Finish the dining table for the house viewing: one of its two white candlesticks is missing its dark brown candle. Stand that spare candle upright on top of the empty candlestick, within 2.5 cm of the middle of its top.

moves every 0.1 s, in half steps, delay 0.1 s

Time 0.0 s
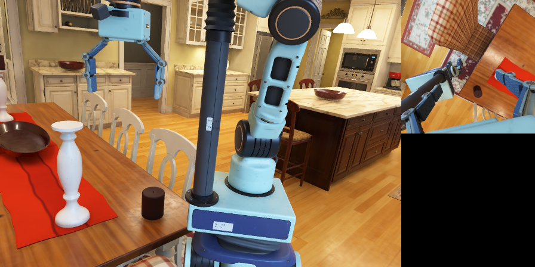C518 R459528413500600500400500508138e542479398

hold
R511498486506500502500
R527496465515500504500
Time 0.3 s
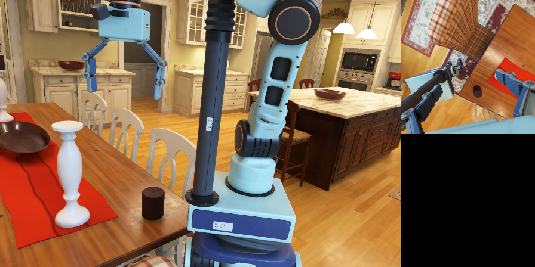C518 R459528413500600500400500508138e542479398

R551492444524500508500
R569486435529500512500
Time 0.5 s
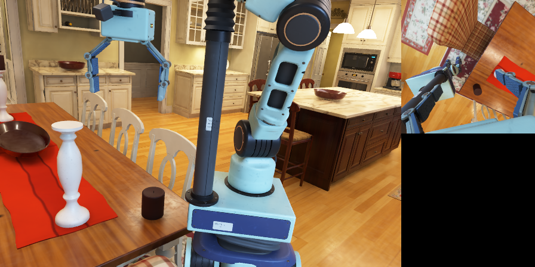C518 R463527408498600507400498508138e545482394

R582480437526500515500
R589476448521498519500
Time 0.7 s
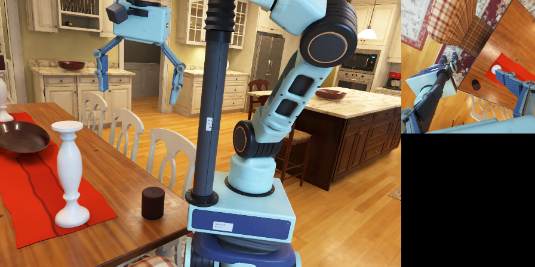C518 R471525400492598518401491507138e555488387

R594474461514498521500
R601470472506498522500
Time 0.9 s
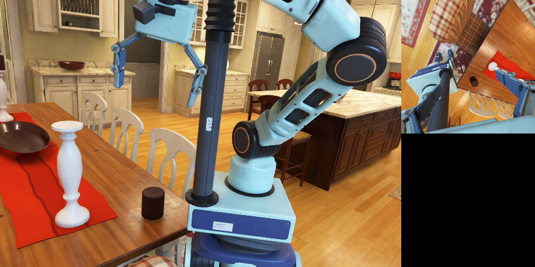C518 R481523395484596525402482505138e567494382

R604468480502496524500
R603468492496496525500
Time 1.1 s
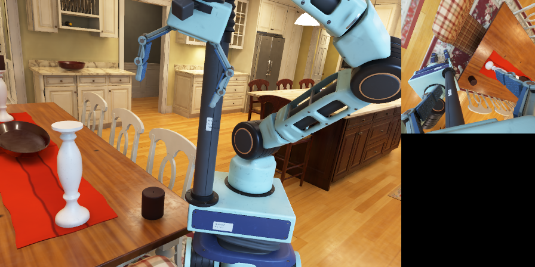C518 R492519392474593525404473504138e579501382

R603468502493498525500e603552540
R605468508490500525500e597554548
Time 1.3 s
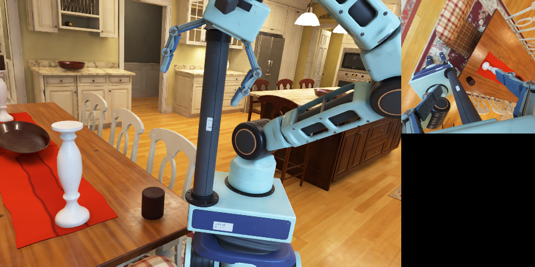C518 R504516391464590523407462503138e591508384

R602468516488502526500e582560544
R598470523488504526500e572566541
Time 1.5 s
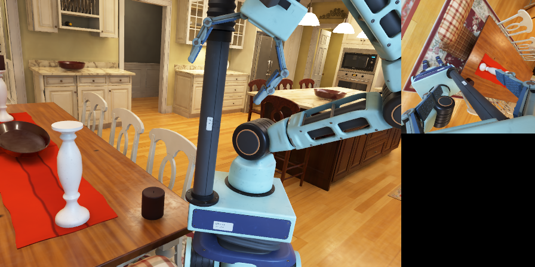C518 R515512393454587519412453504138e603514390

R594474538486508525500
R589478552482514524500
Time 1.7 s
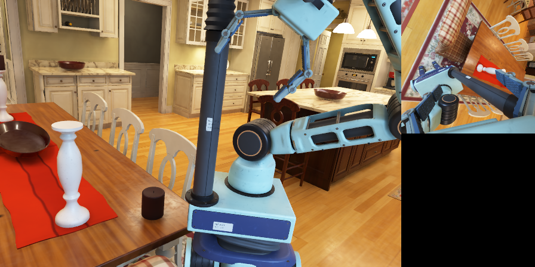C518 R526509396446583515418444508138e611522395

R570486567479520517500
R543496579477526510500
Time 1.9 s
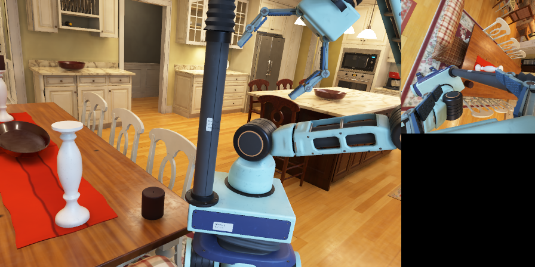C518 R536507402439578511424438517138e617529398

R512508583478530503500e506508505
R490520581478534498500
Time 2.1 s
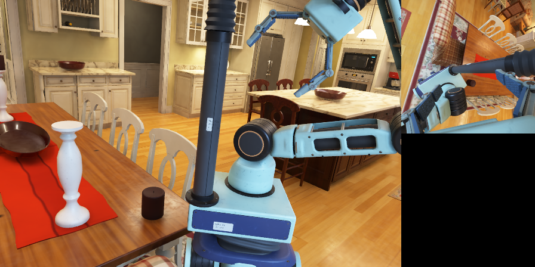C518 R540507411437577510428437531138e619533400

R474532576480534497500
R459542572480534497500
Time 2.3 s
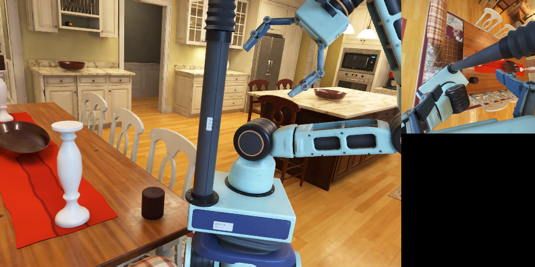C518 R538510419439578510432441544138e619533400

R456550567481534495500e478490470
R454558568481536495500e476490469
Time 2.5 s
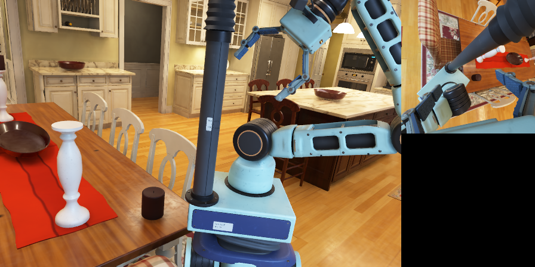C518 R534515426441580511437446556138e618532397

R451564569484536495500e470484467
R447566568485534493500e463472466
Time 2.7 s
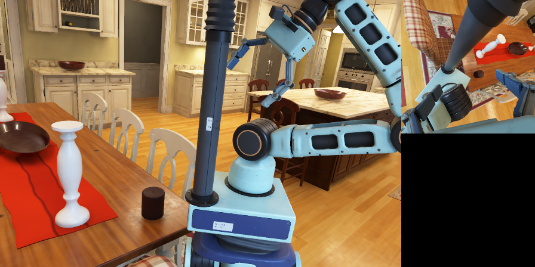C518 R529521434444582512445452568138e615531394

R444566568485534491500e455454467
R441568568484534488500e443434473
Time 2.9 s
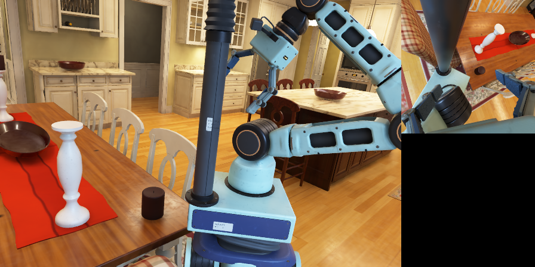C518 R523528441448584513452458577138e612528391

R441568568485532483500e435416482
R443570570488530480500e423400498
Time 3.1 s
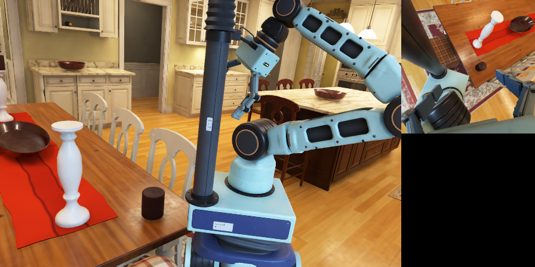C518 R516536448454588513460466585138e606521389

R449568572487526477500e414388516
R457568575486524476500e404380539
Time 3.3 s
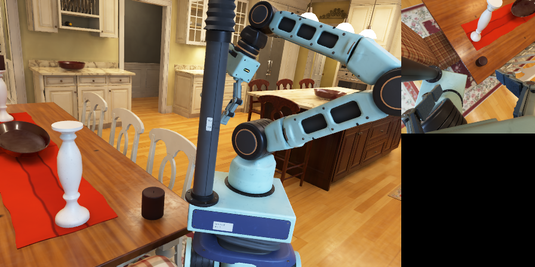C518 R510543456463592513467474591138e598510389

R469570582483520476500e401382562
R482570588482514481500e402390583
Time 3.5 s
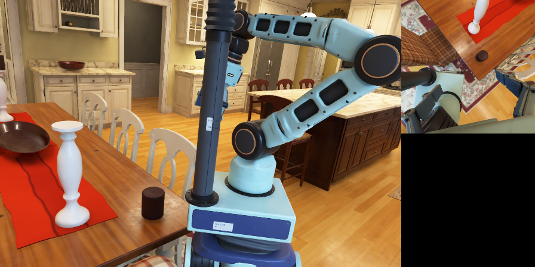C518 R506550464473596509472483595138e588496393

R502570588480508487500e413410592
R519570586481502492500e425430593
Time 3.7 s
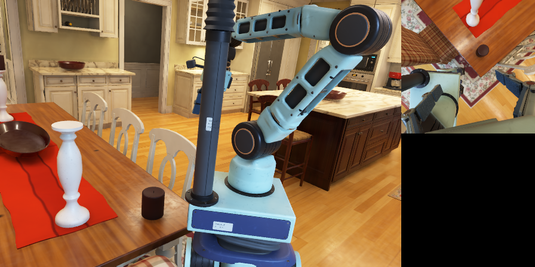C518 R504557473480598503476492597138e577484402

R534570580483496502500e437448590
R542574576484492508500e443458590
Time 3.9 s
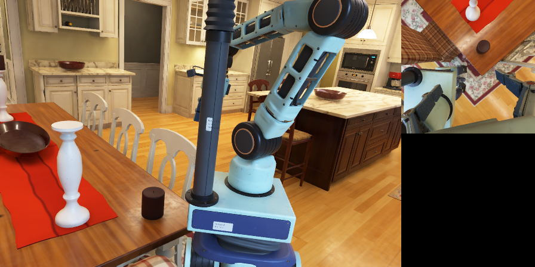C518 R507565482481598495475501597138e569476413

R546578568486488512500e441466596
R542582563489484514500
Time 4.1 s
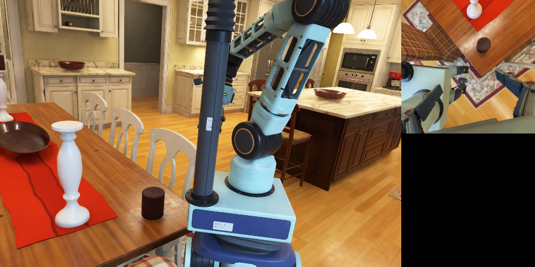C518 R512573490477596487472506596138e562471423

R532590560491480515500
R515594555493474512500
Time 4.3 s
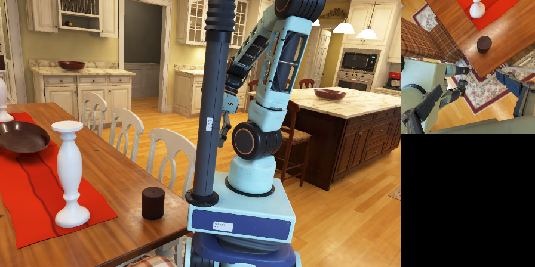C518 R516581497472594481465508593138e555468436

R496600548497468510500
R473598537502466507500
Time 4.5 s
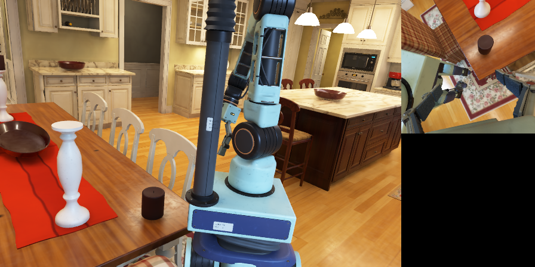C518 R516592503469592475454509589138e543468452

R456592527508464503500
R441584520510464500500
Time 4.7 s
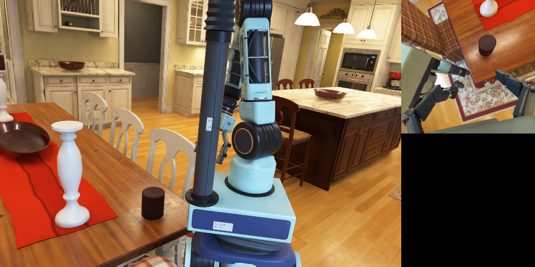C518 R513602506470591472443506582138e533471466

R433574511514464495500
R429564503518464494500
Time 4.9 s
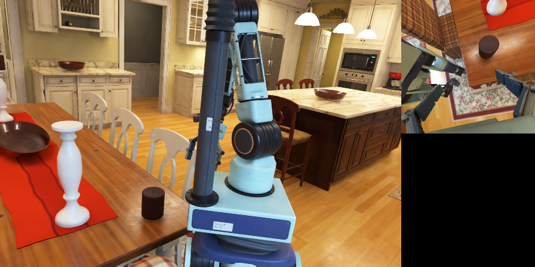C518 R506611509475593472432504573138e525475475

R428552497519466495500
R428546495521468493500
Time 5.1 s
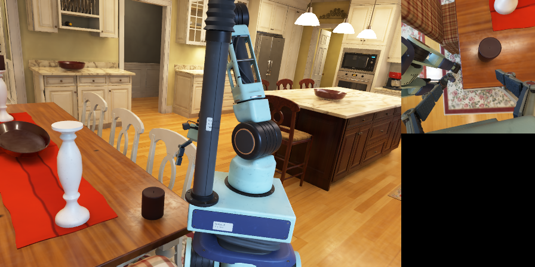C518 R498617509481595475423502563138e519478478

R428542492522470494500e442516483
R427538489525470494500e444514474
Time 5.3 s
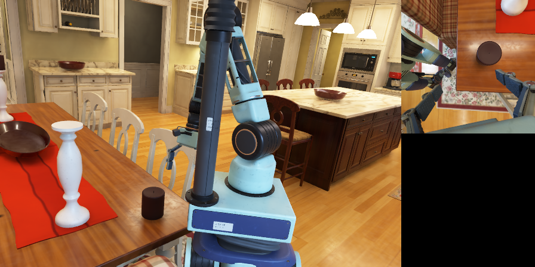C518 R490622508487597480416500554138e513480478

R436530488525472494500e449512471
R440528486525472494500e450512466
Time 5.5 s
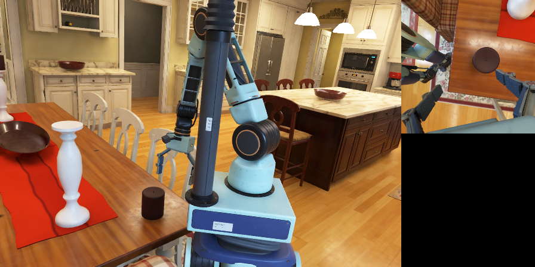C518 R483626507492599488410498544138e507482475

R443528486525470494500e448516459
R447524487525472494500
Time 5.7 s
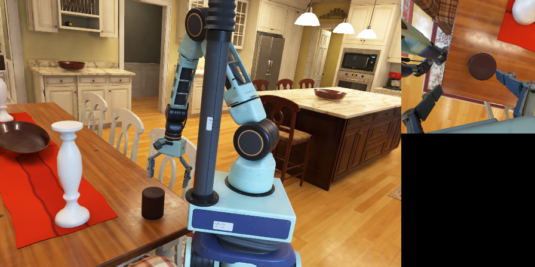C518 R476630505495600496406497533138e501483471

R453522489525472494500
R460524489525472494500
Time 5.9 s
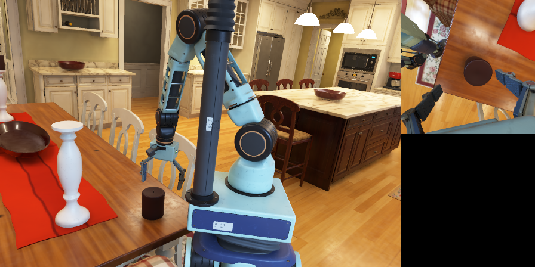C518 R471632504498600505403497523138e495485466

R471524492524474496500
R481520495521478496500
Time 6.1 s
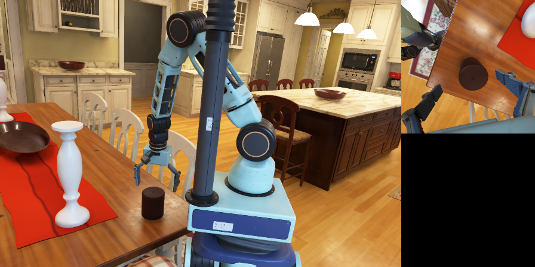C518 R467635503500599514401498512138e489488460

R491516498518484496500
R494512501512488497500
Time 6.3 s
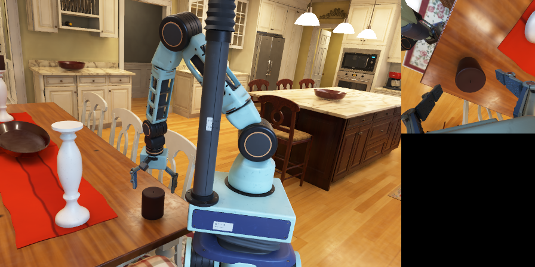C518 R465637503500598521400499504138e485490454

R497506500507492498500
R500502500
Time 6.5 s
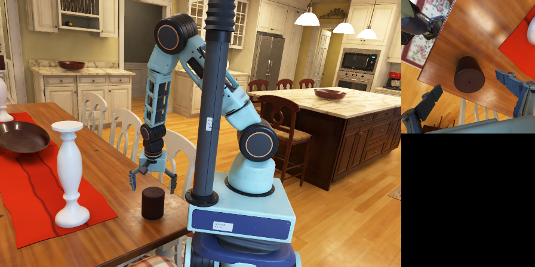C518 R464638503500597525400500501138e482492451

hold
hold
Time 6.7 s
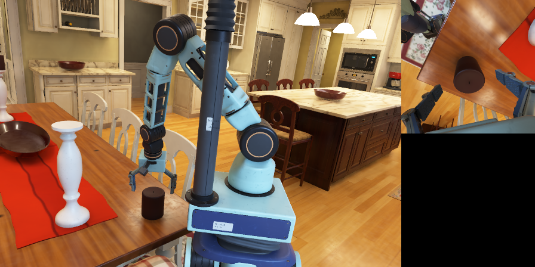C518 R464638503500597526400500499138e481492449

R500504503
R499522504
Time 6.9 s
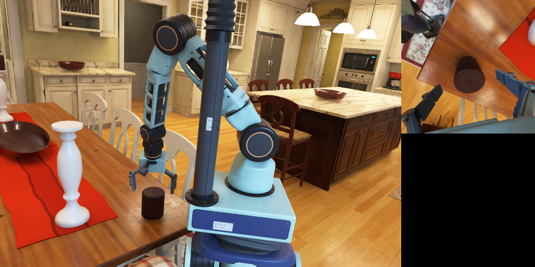C518 R464638503500597526400500499138e481492449

R497542510
R496550512
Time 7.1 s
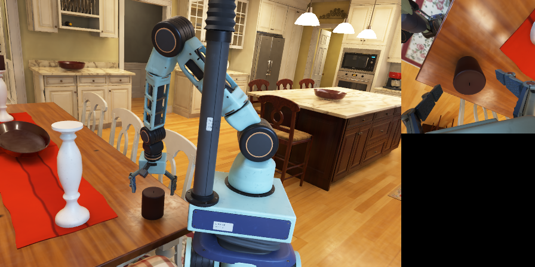C518 R464641503500597526400500499138e480494451

R497544513
R500534513499502502500
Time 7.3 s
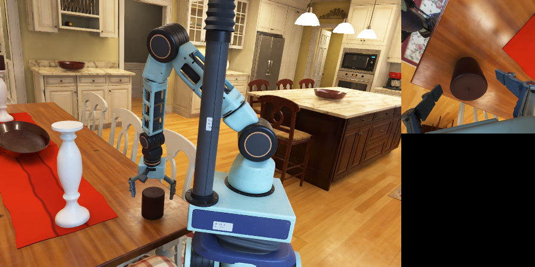C518 R464647505500597526400501500138e477498454

R500526510
R499516504
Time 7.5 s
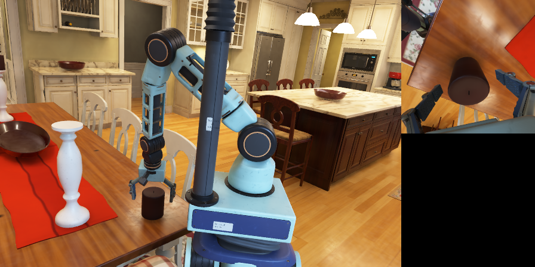C518 R464650507500597526400500500138e475501458

hold
hold
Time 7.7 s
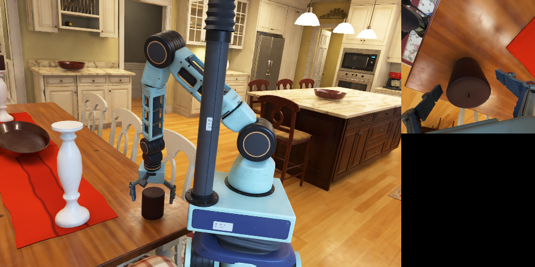C518 R464652507500597526400500500138e474502460

hold
R502500501500500500460
R500500500500500500460
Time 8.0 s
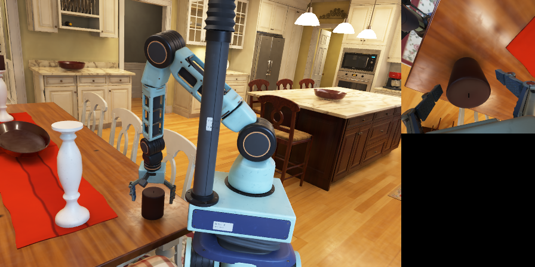C518 R464652507500597526400500500138e474502460

R500500500500500500460
R500500500500500500460
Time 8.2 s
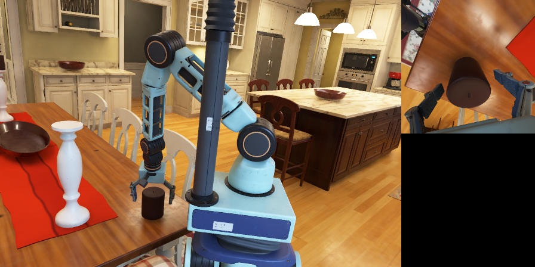C518 R464652507500597526400500500126e474502460

R500500500500500500462
hold
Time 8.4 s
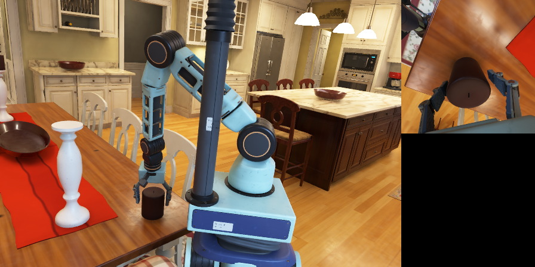C518 R464652507500597526400500500099e474502460

hold
hold
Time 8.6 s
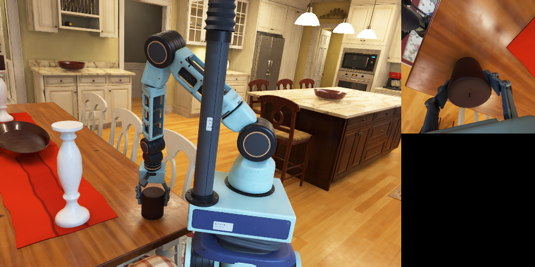C518 R464652507500597526400500500091e474502460

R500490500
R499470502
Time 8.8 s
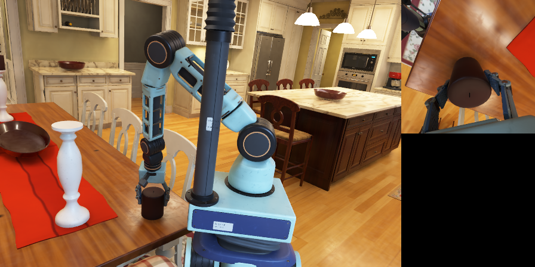C518 R464652507500597526400500500091e474502460

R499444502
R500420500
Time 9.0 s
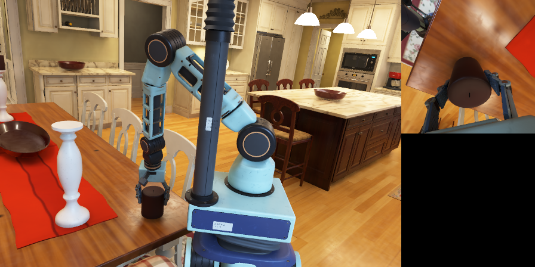C518 R464649507500597525400500500091e476500459

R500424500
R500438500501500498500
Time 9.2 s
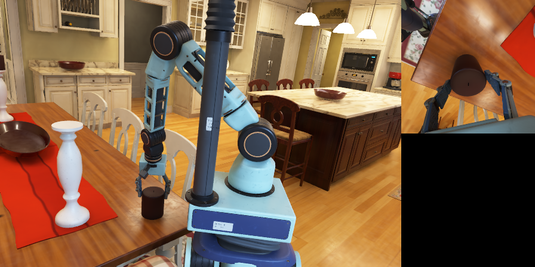C518 R464641507499597525400499500092e480494455

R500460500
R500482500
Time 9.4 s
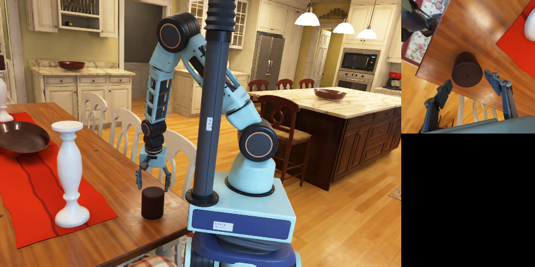C518 R464634507499597526400499500092e484490451

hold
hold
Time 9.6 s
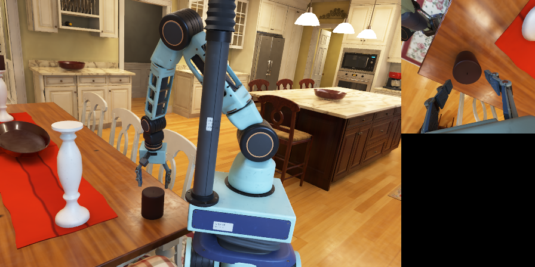C518 R464631507500597526400500500092e485489449

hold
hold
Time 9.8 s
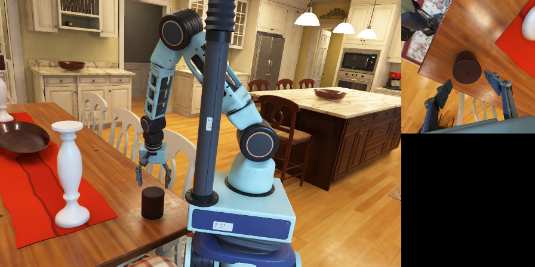C518 R464632507500597526400500500092e485489449

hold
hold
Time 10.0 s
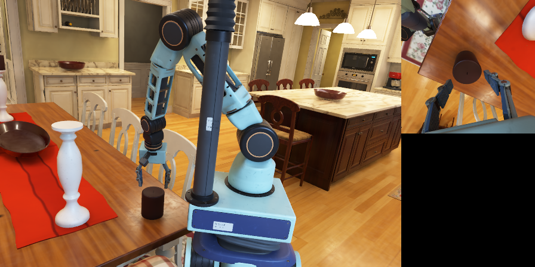C518 R464632507500597526400500500084e485489449

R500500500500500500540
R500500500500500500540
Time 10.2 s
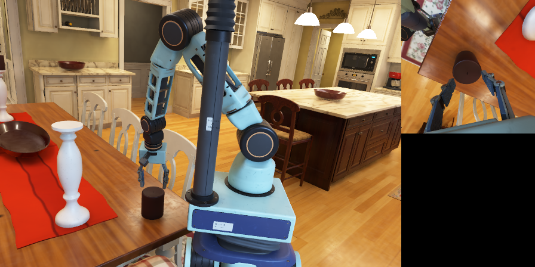C518 R464632507500597526400500500075e485489449

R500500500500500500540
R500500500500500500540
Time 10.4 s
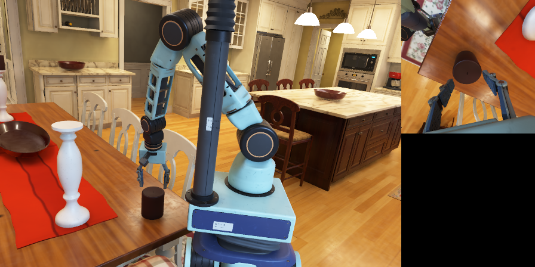C518 R464632507500597526400500500088e485489449

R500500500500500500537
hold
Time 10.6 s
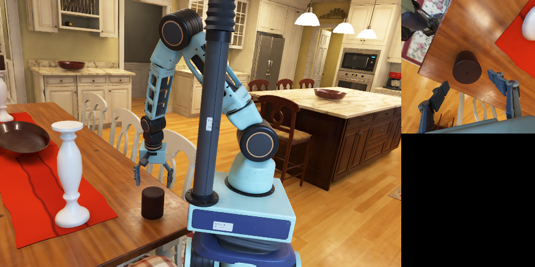C518 R464632507500597526400500500114e485489449

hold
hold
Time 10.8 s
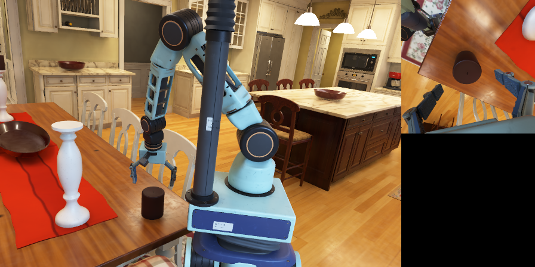C518 R464632507500597526400500500138e485489449

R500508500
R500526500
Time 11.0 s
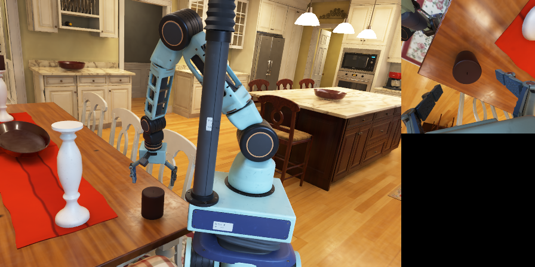C518 R464632507500597526400500500138e485489449

R499546502500498500500
R497566500
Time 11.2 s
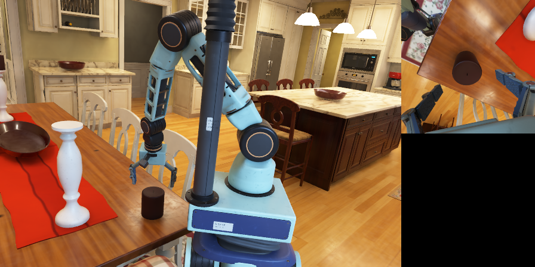C518 R464634507500597526400500500138e484491450

R498572499
R501564498
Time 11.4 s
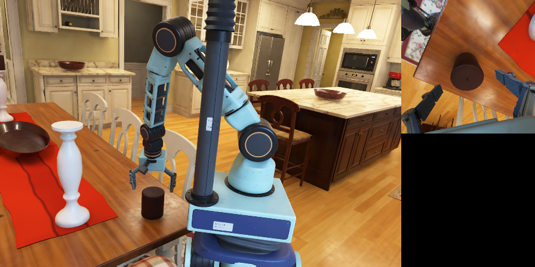C518 R463641507500597526400500499138e479495454

R500548500
R500524500
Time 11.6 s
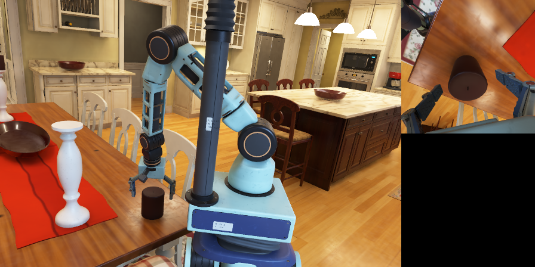C518 R463648507500597526400501499138e475500457

hold
hold
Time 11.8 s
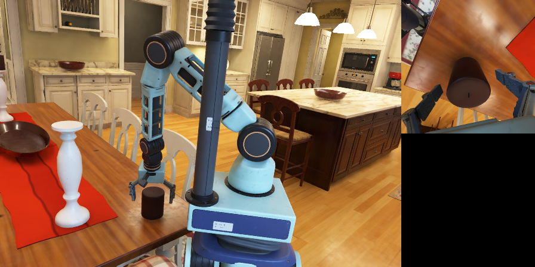C518 R463652507500597526400500499138e474503459

hold
R500500500500500500460
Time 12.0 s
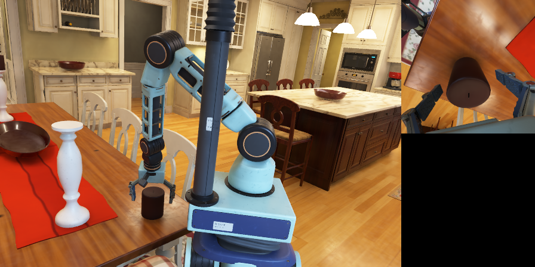C518 R463652507500597526400500499138e474502459

R500500500500500500460
R500500500500500500460
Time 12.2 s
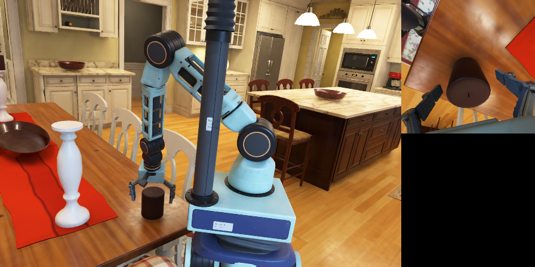C518 R463652507500597526400500499137e474502459

R500500500500500500460
R500500500500500500460
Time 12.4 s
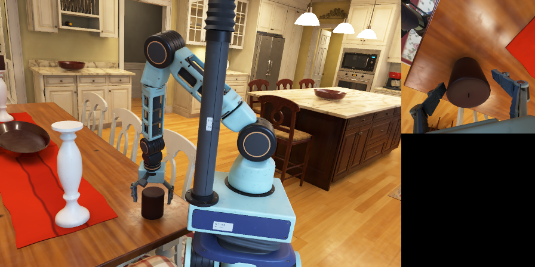C518 R463652507500597526400500499117e474502459

R500500500500500500473
hold
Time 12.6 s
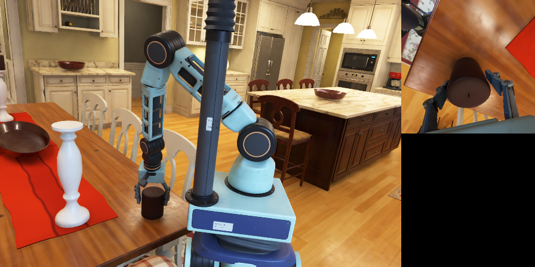C518 R464652507500597526400500499091e474502459

hold
R497494500
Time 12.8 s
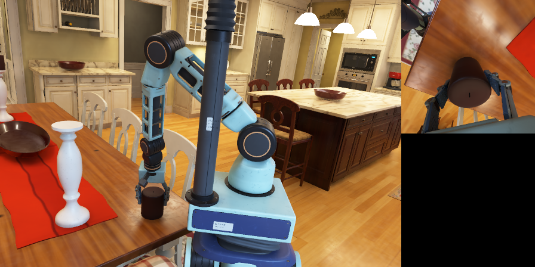C518 R464651507500597526400500499091e474502459

R497476500
R499450502
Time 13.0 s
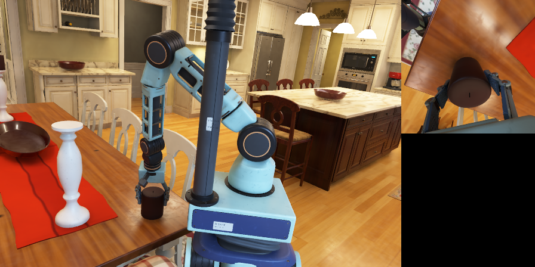C518 R463651507500597526400500499091e474502459

R500422500
R502416501
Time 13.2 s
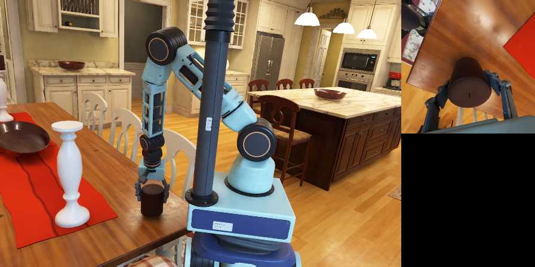C518 R463647507500597526400500499091e477499457

R500430500
R500452500
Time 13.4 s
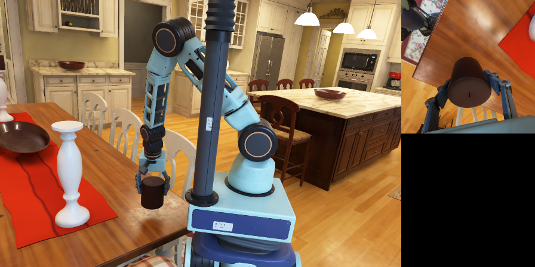C518 R463637507500597526400500499091e482492453

R500476500
hold
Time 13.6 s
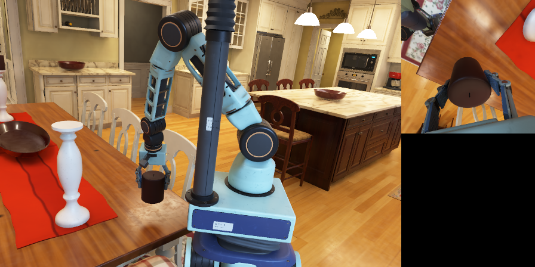C518 R463632507500597526400500499091e485489450

hold
hold
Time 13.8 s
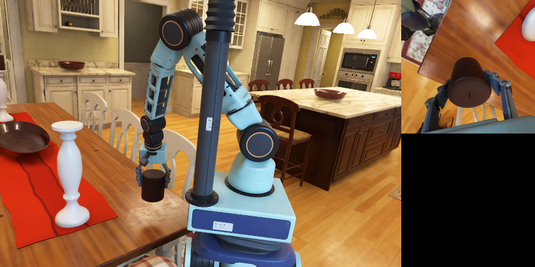C518 R464632507500597526400500499091e485489449

R482476506502498501500
R463456515502496501500
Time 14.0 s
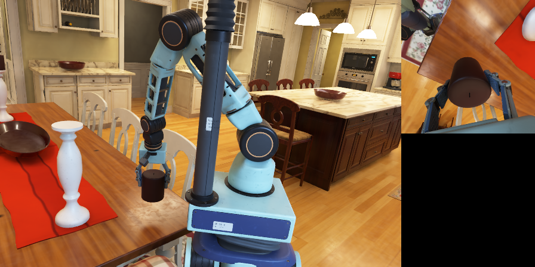C518 R463632507500597526400500499091e485489449

R447436519500494500500
R439426523502494501500
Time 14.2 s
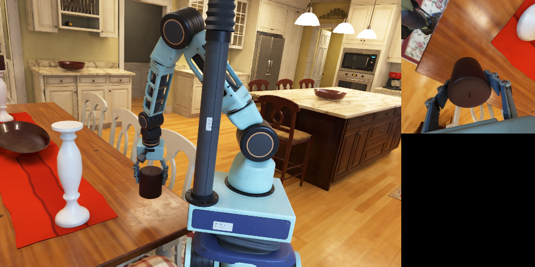C518 R460627508499597526400500498091e486488448

R433420524502494501500
R434420522502492501500
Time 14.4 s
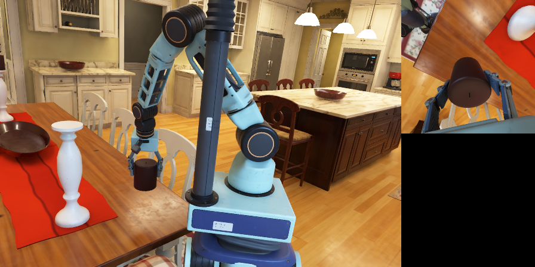C518 R453619511499597526400500496091e488486446

R436418521502492501500
R437416519502492501500
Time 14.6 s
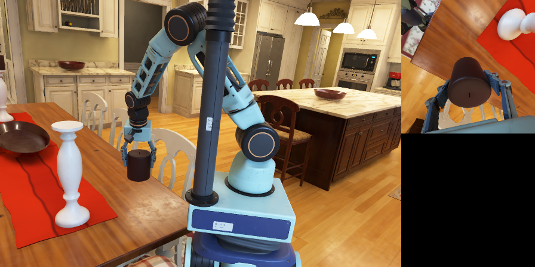C518 R446611513498597526400500493091e490485445

R438414515502492501500
R441414514502492501500
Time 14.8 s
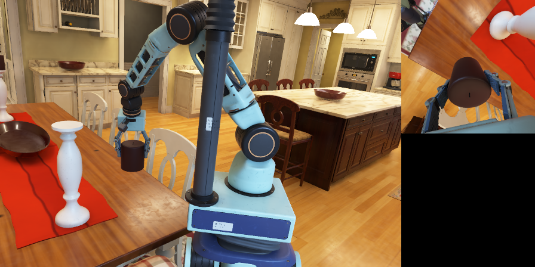C518 R441604515498597526400500491091e491484445

R444414510500492500500
R445408505500490500500
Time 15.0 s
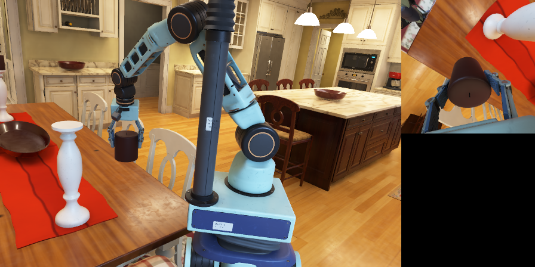C518 R433593517497597526401500487091e491484445

R450410499502490501500
R449408493502490501500
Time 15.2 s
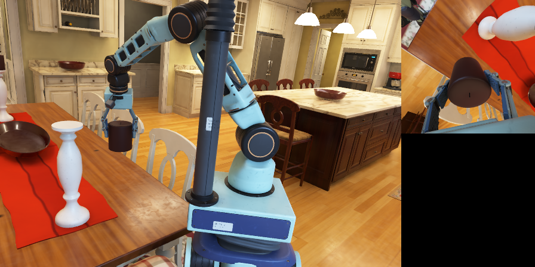C518 R429585518497597525401501484091e491484446

R453406486502488501500
R455406480502486501500
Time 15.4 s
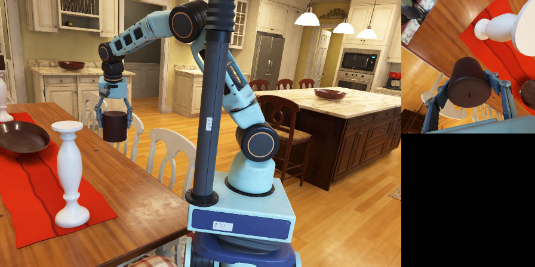C518 R422573517495597526402501480091e492484447

R457410471500484503500
R454416462499484502500
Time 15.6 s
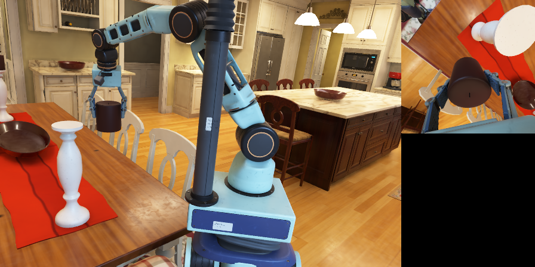C518 R417563515494596526403501474091e492483447

R447432448500482500500e486510489
R439452435502480501500e477516484
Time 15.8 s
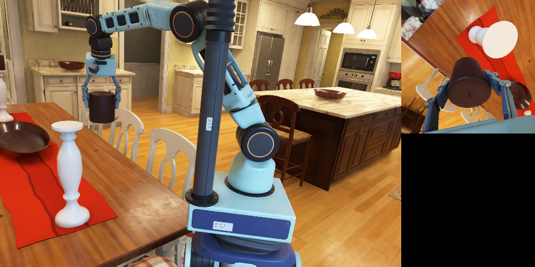C518 R412554511492597525405500468091e492484447

R434476426502478501500e472520483
R432494424500478500500
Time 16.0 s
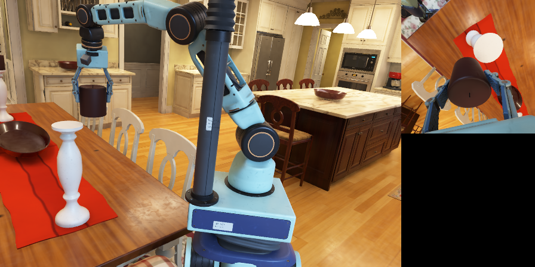C518 R406548504490596524408500461091e489485445

R439512435499480502500
R451520452499482502500
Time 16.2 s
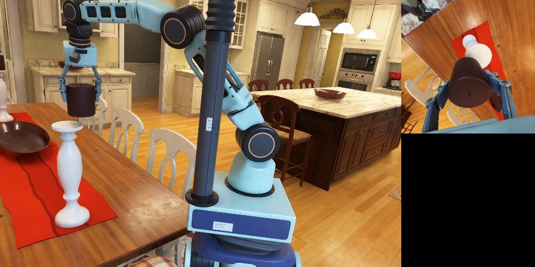C518 R398548496489597524411501454091e486488444

R468518473499484502500
R482514491502486501500
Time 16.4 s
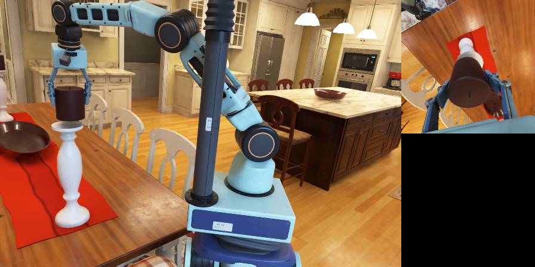C518 R392550490487597522415500447091e483491443

R493506499
hold
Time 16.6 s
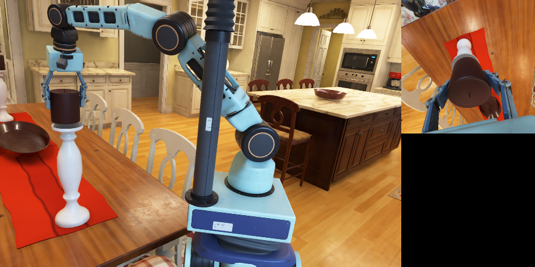C518 R390553489485596522418500443091e482492443

hold
hold
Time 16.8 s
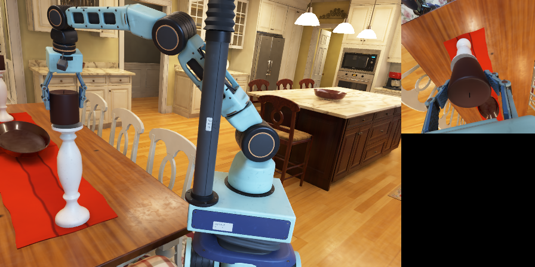C518 R389553489485596522418500442091e482492443

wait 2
R503496500
hold
R503494500
hold
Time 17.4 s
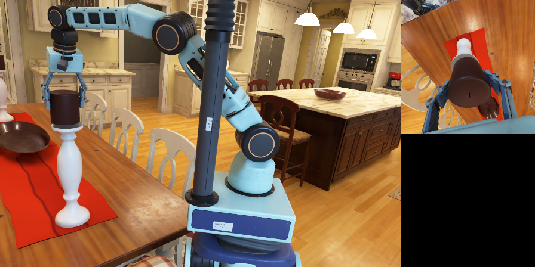C518 R390553489485596522418500442091e482492443

hold
hold
R504500498497500500500
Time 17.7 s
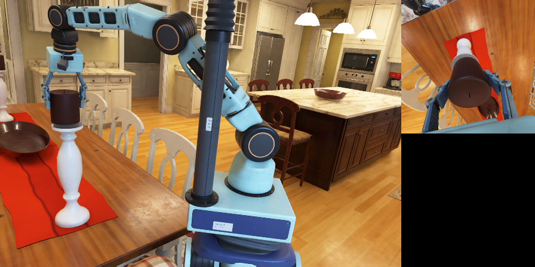C518 R390553489485596522418500442091e482492443

R507504498
R508504499
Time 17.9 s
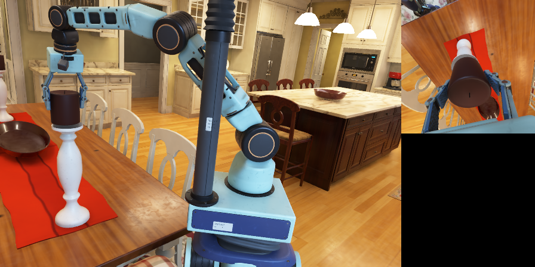C518 R390553489485597521418500442091e482491443

R507504498
R506504499
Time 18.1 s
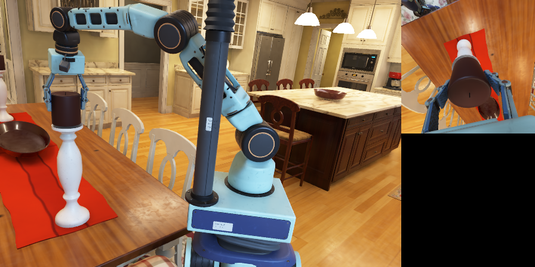C518 R391554489485597521418500442091e483491443

R503504500
R501504498
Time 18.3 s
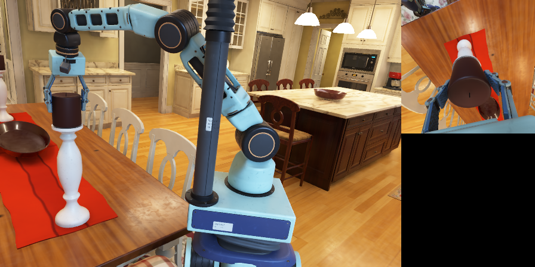C518 R391555489485597521418500442091e483490443

R501506498
R501510498
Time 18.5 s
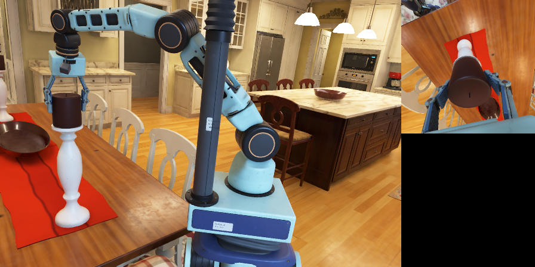C518 R391556489485597521418500442091e483490443

R500496500
hold
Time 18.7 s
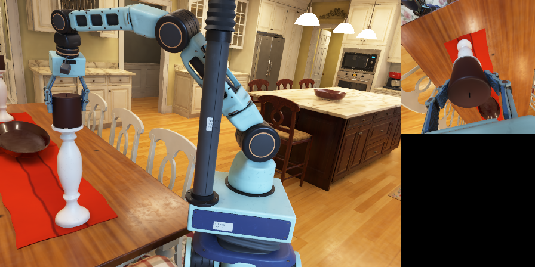C518 R391556489485597521418500442091e483490442

hold
hold
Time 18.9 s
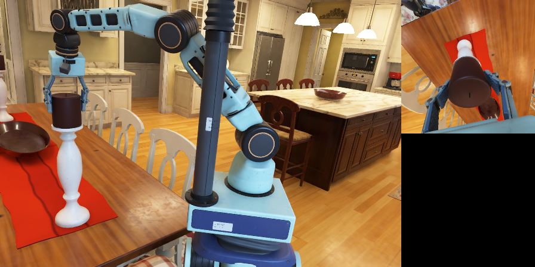C518 R391556489485597521418500442091e483490443

hold
hold
R500500500500500500540
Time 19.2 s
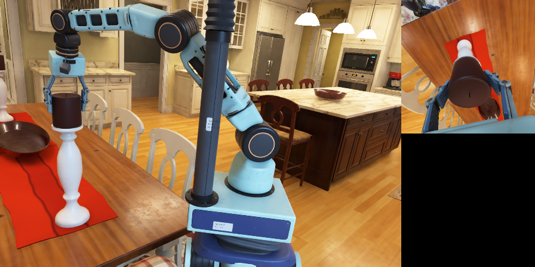C518 R391556489485597521418500442091e483490443

R500500500500500500540
R500500500500500500540
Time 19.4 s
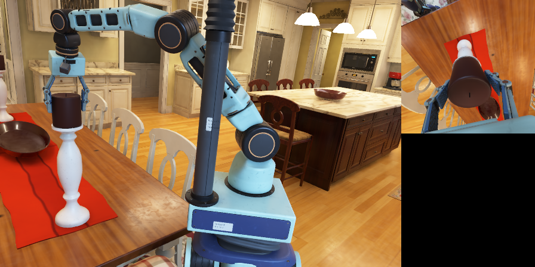C518 R391555489485597521418500442096e483491443

R500502500500500500536
hold
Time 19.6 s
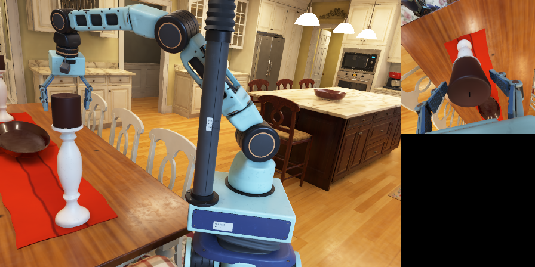C518 R391555489485597521418500442121e483491443

hold
hold
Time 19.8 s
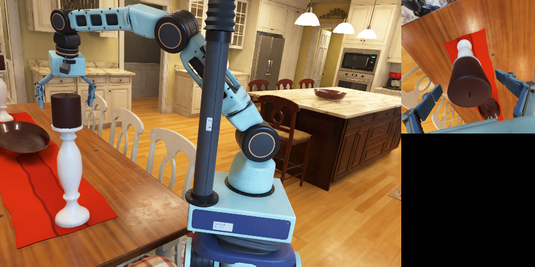C518 R391556489485597521418500442138e483491443

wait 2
Re509492517
Re512490530
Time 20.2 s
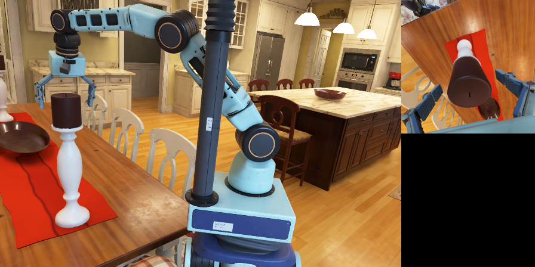C518 R391556489485597521418500442138e483491443

Re513492533
R500500497499498502500e511494529
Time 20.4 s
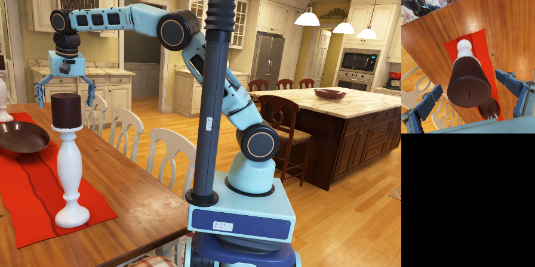C518 R391556489485597521418500443138e484489446

Re511494529
Re508496532
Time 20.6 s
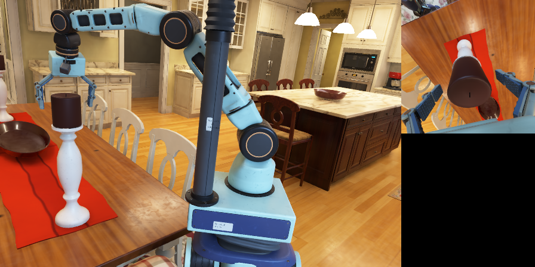C518 R391556489485597521418500442138e486489449

Re507498531
R500498500e505500529
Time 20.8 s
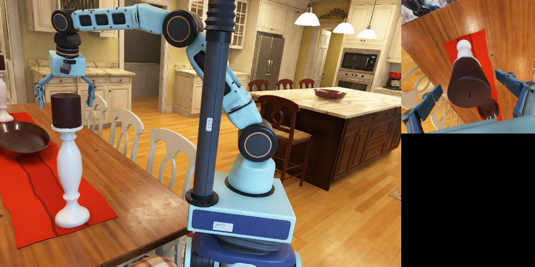C518 R391556489485597521419500442138e487488453

R500496497e505500529
R508486486e515490514
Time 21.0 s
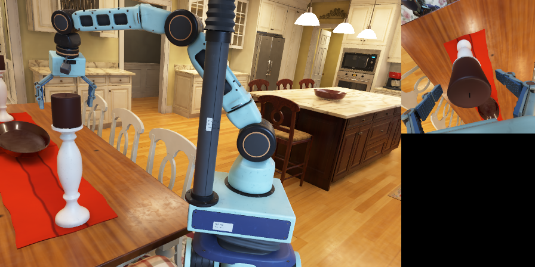C518 R391556489485597521419500442138e487488456

R519470472
R535450451
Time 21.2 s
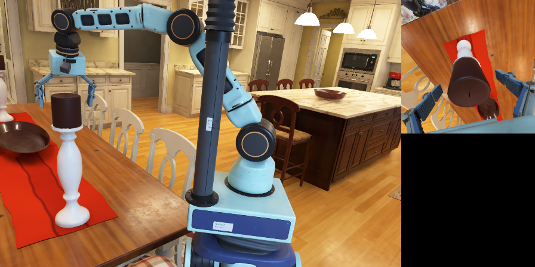C518 R392555488485597521418500442138e489487458

R545438436
R549430431
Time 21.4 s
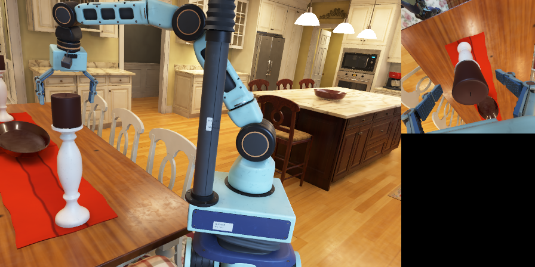C518 R395550483484597521419499442138e493484455

R546432434
R531456461
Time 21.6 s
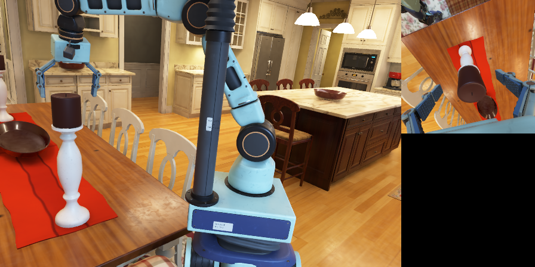C518 R399544478484596521419499442138e499480452

R512484484
hold
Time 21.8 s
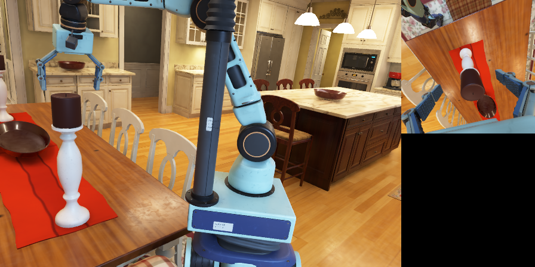C518 R405536470484596521419499442138e502477450

hold
hold
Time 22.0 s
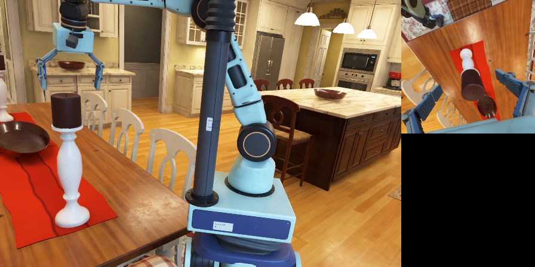C518 R405536470484596521419499442138e502478450

hold
R499500502
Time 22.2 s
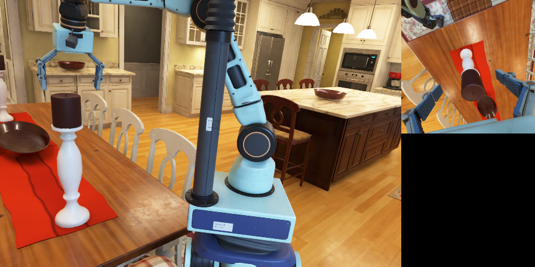C518 R405536470485597521418499442138e502478450

hold
hold
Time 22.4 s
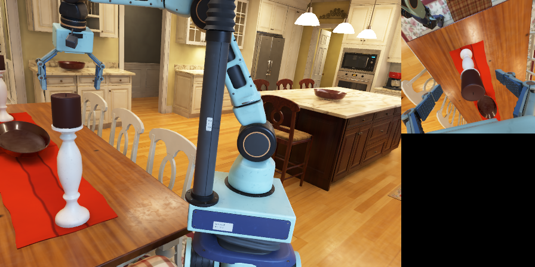C518 R405536470485597521418500442138e502478450

hold
hold
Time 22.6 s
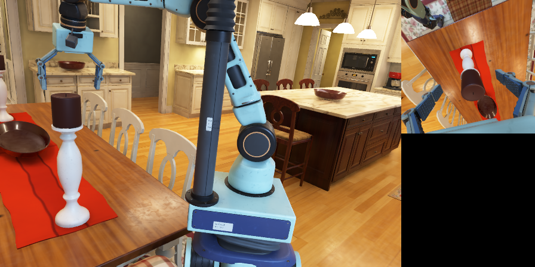C518 R405536470485597521418500442138e502478450

hold
hold
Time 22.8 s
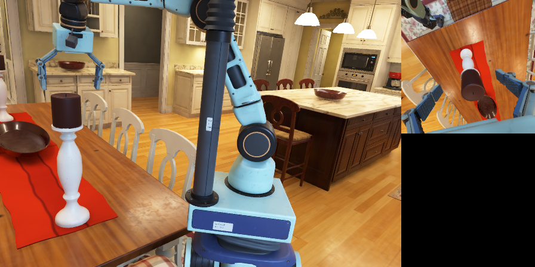C518 R405536470485597521418500442138e502478450

hold
hold
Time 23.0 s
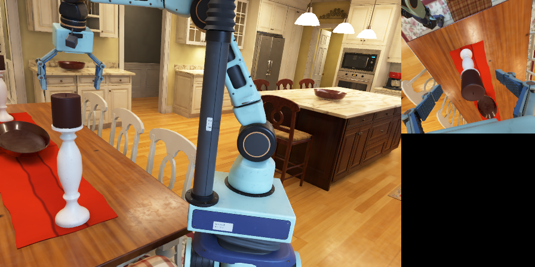C518 R405536470485597521418500442138e502478450

hold
hold
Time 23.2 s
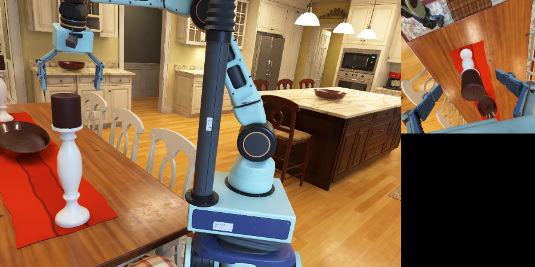C518 R405536470485597521418500442138e502478450

done
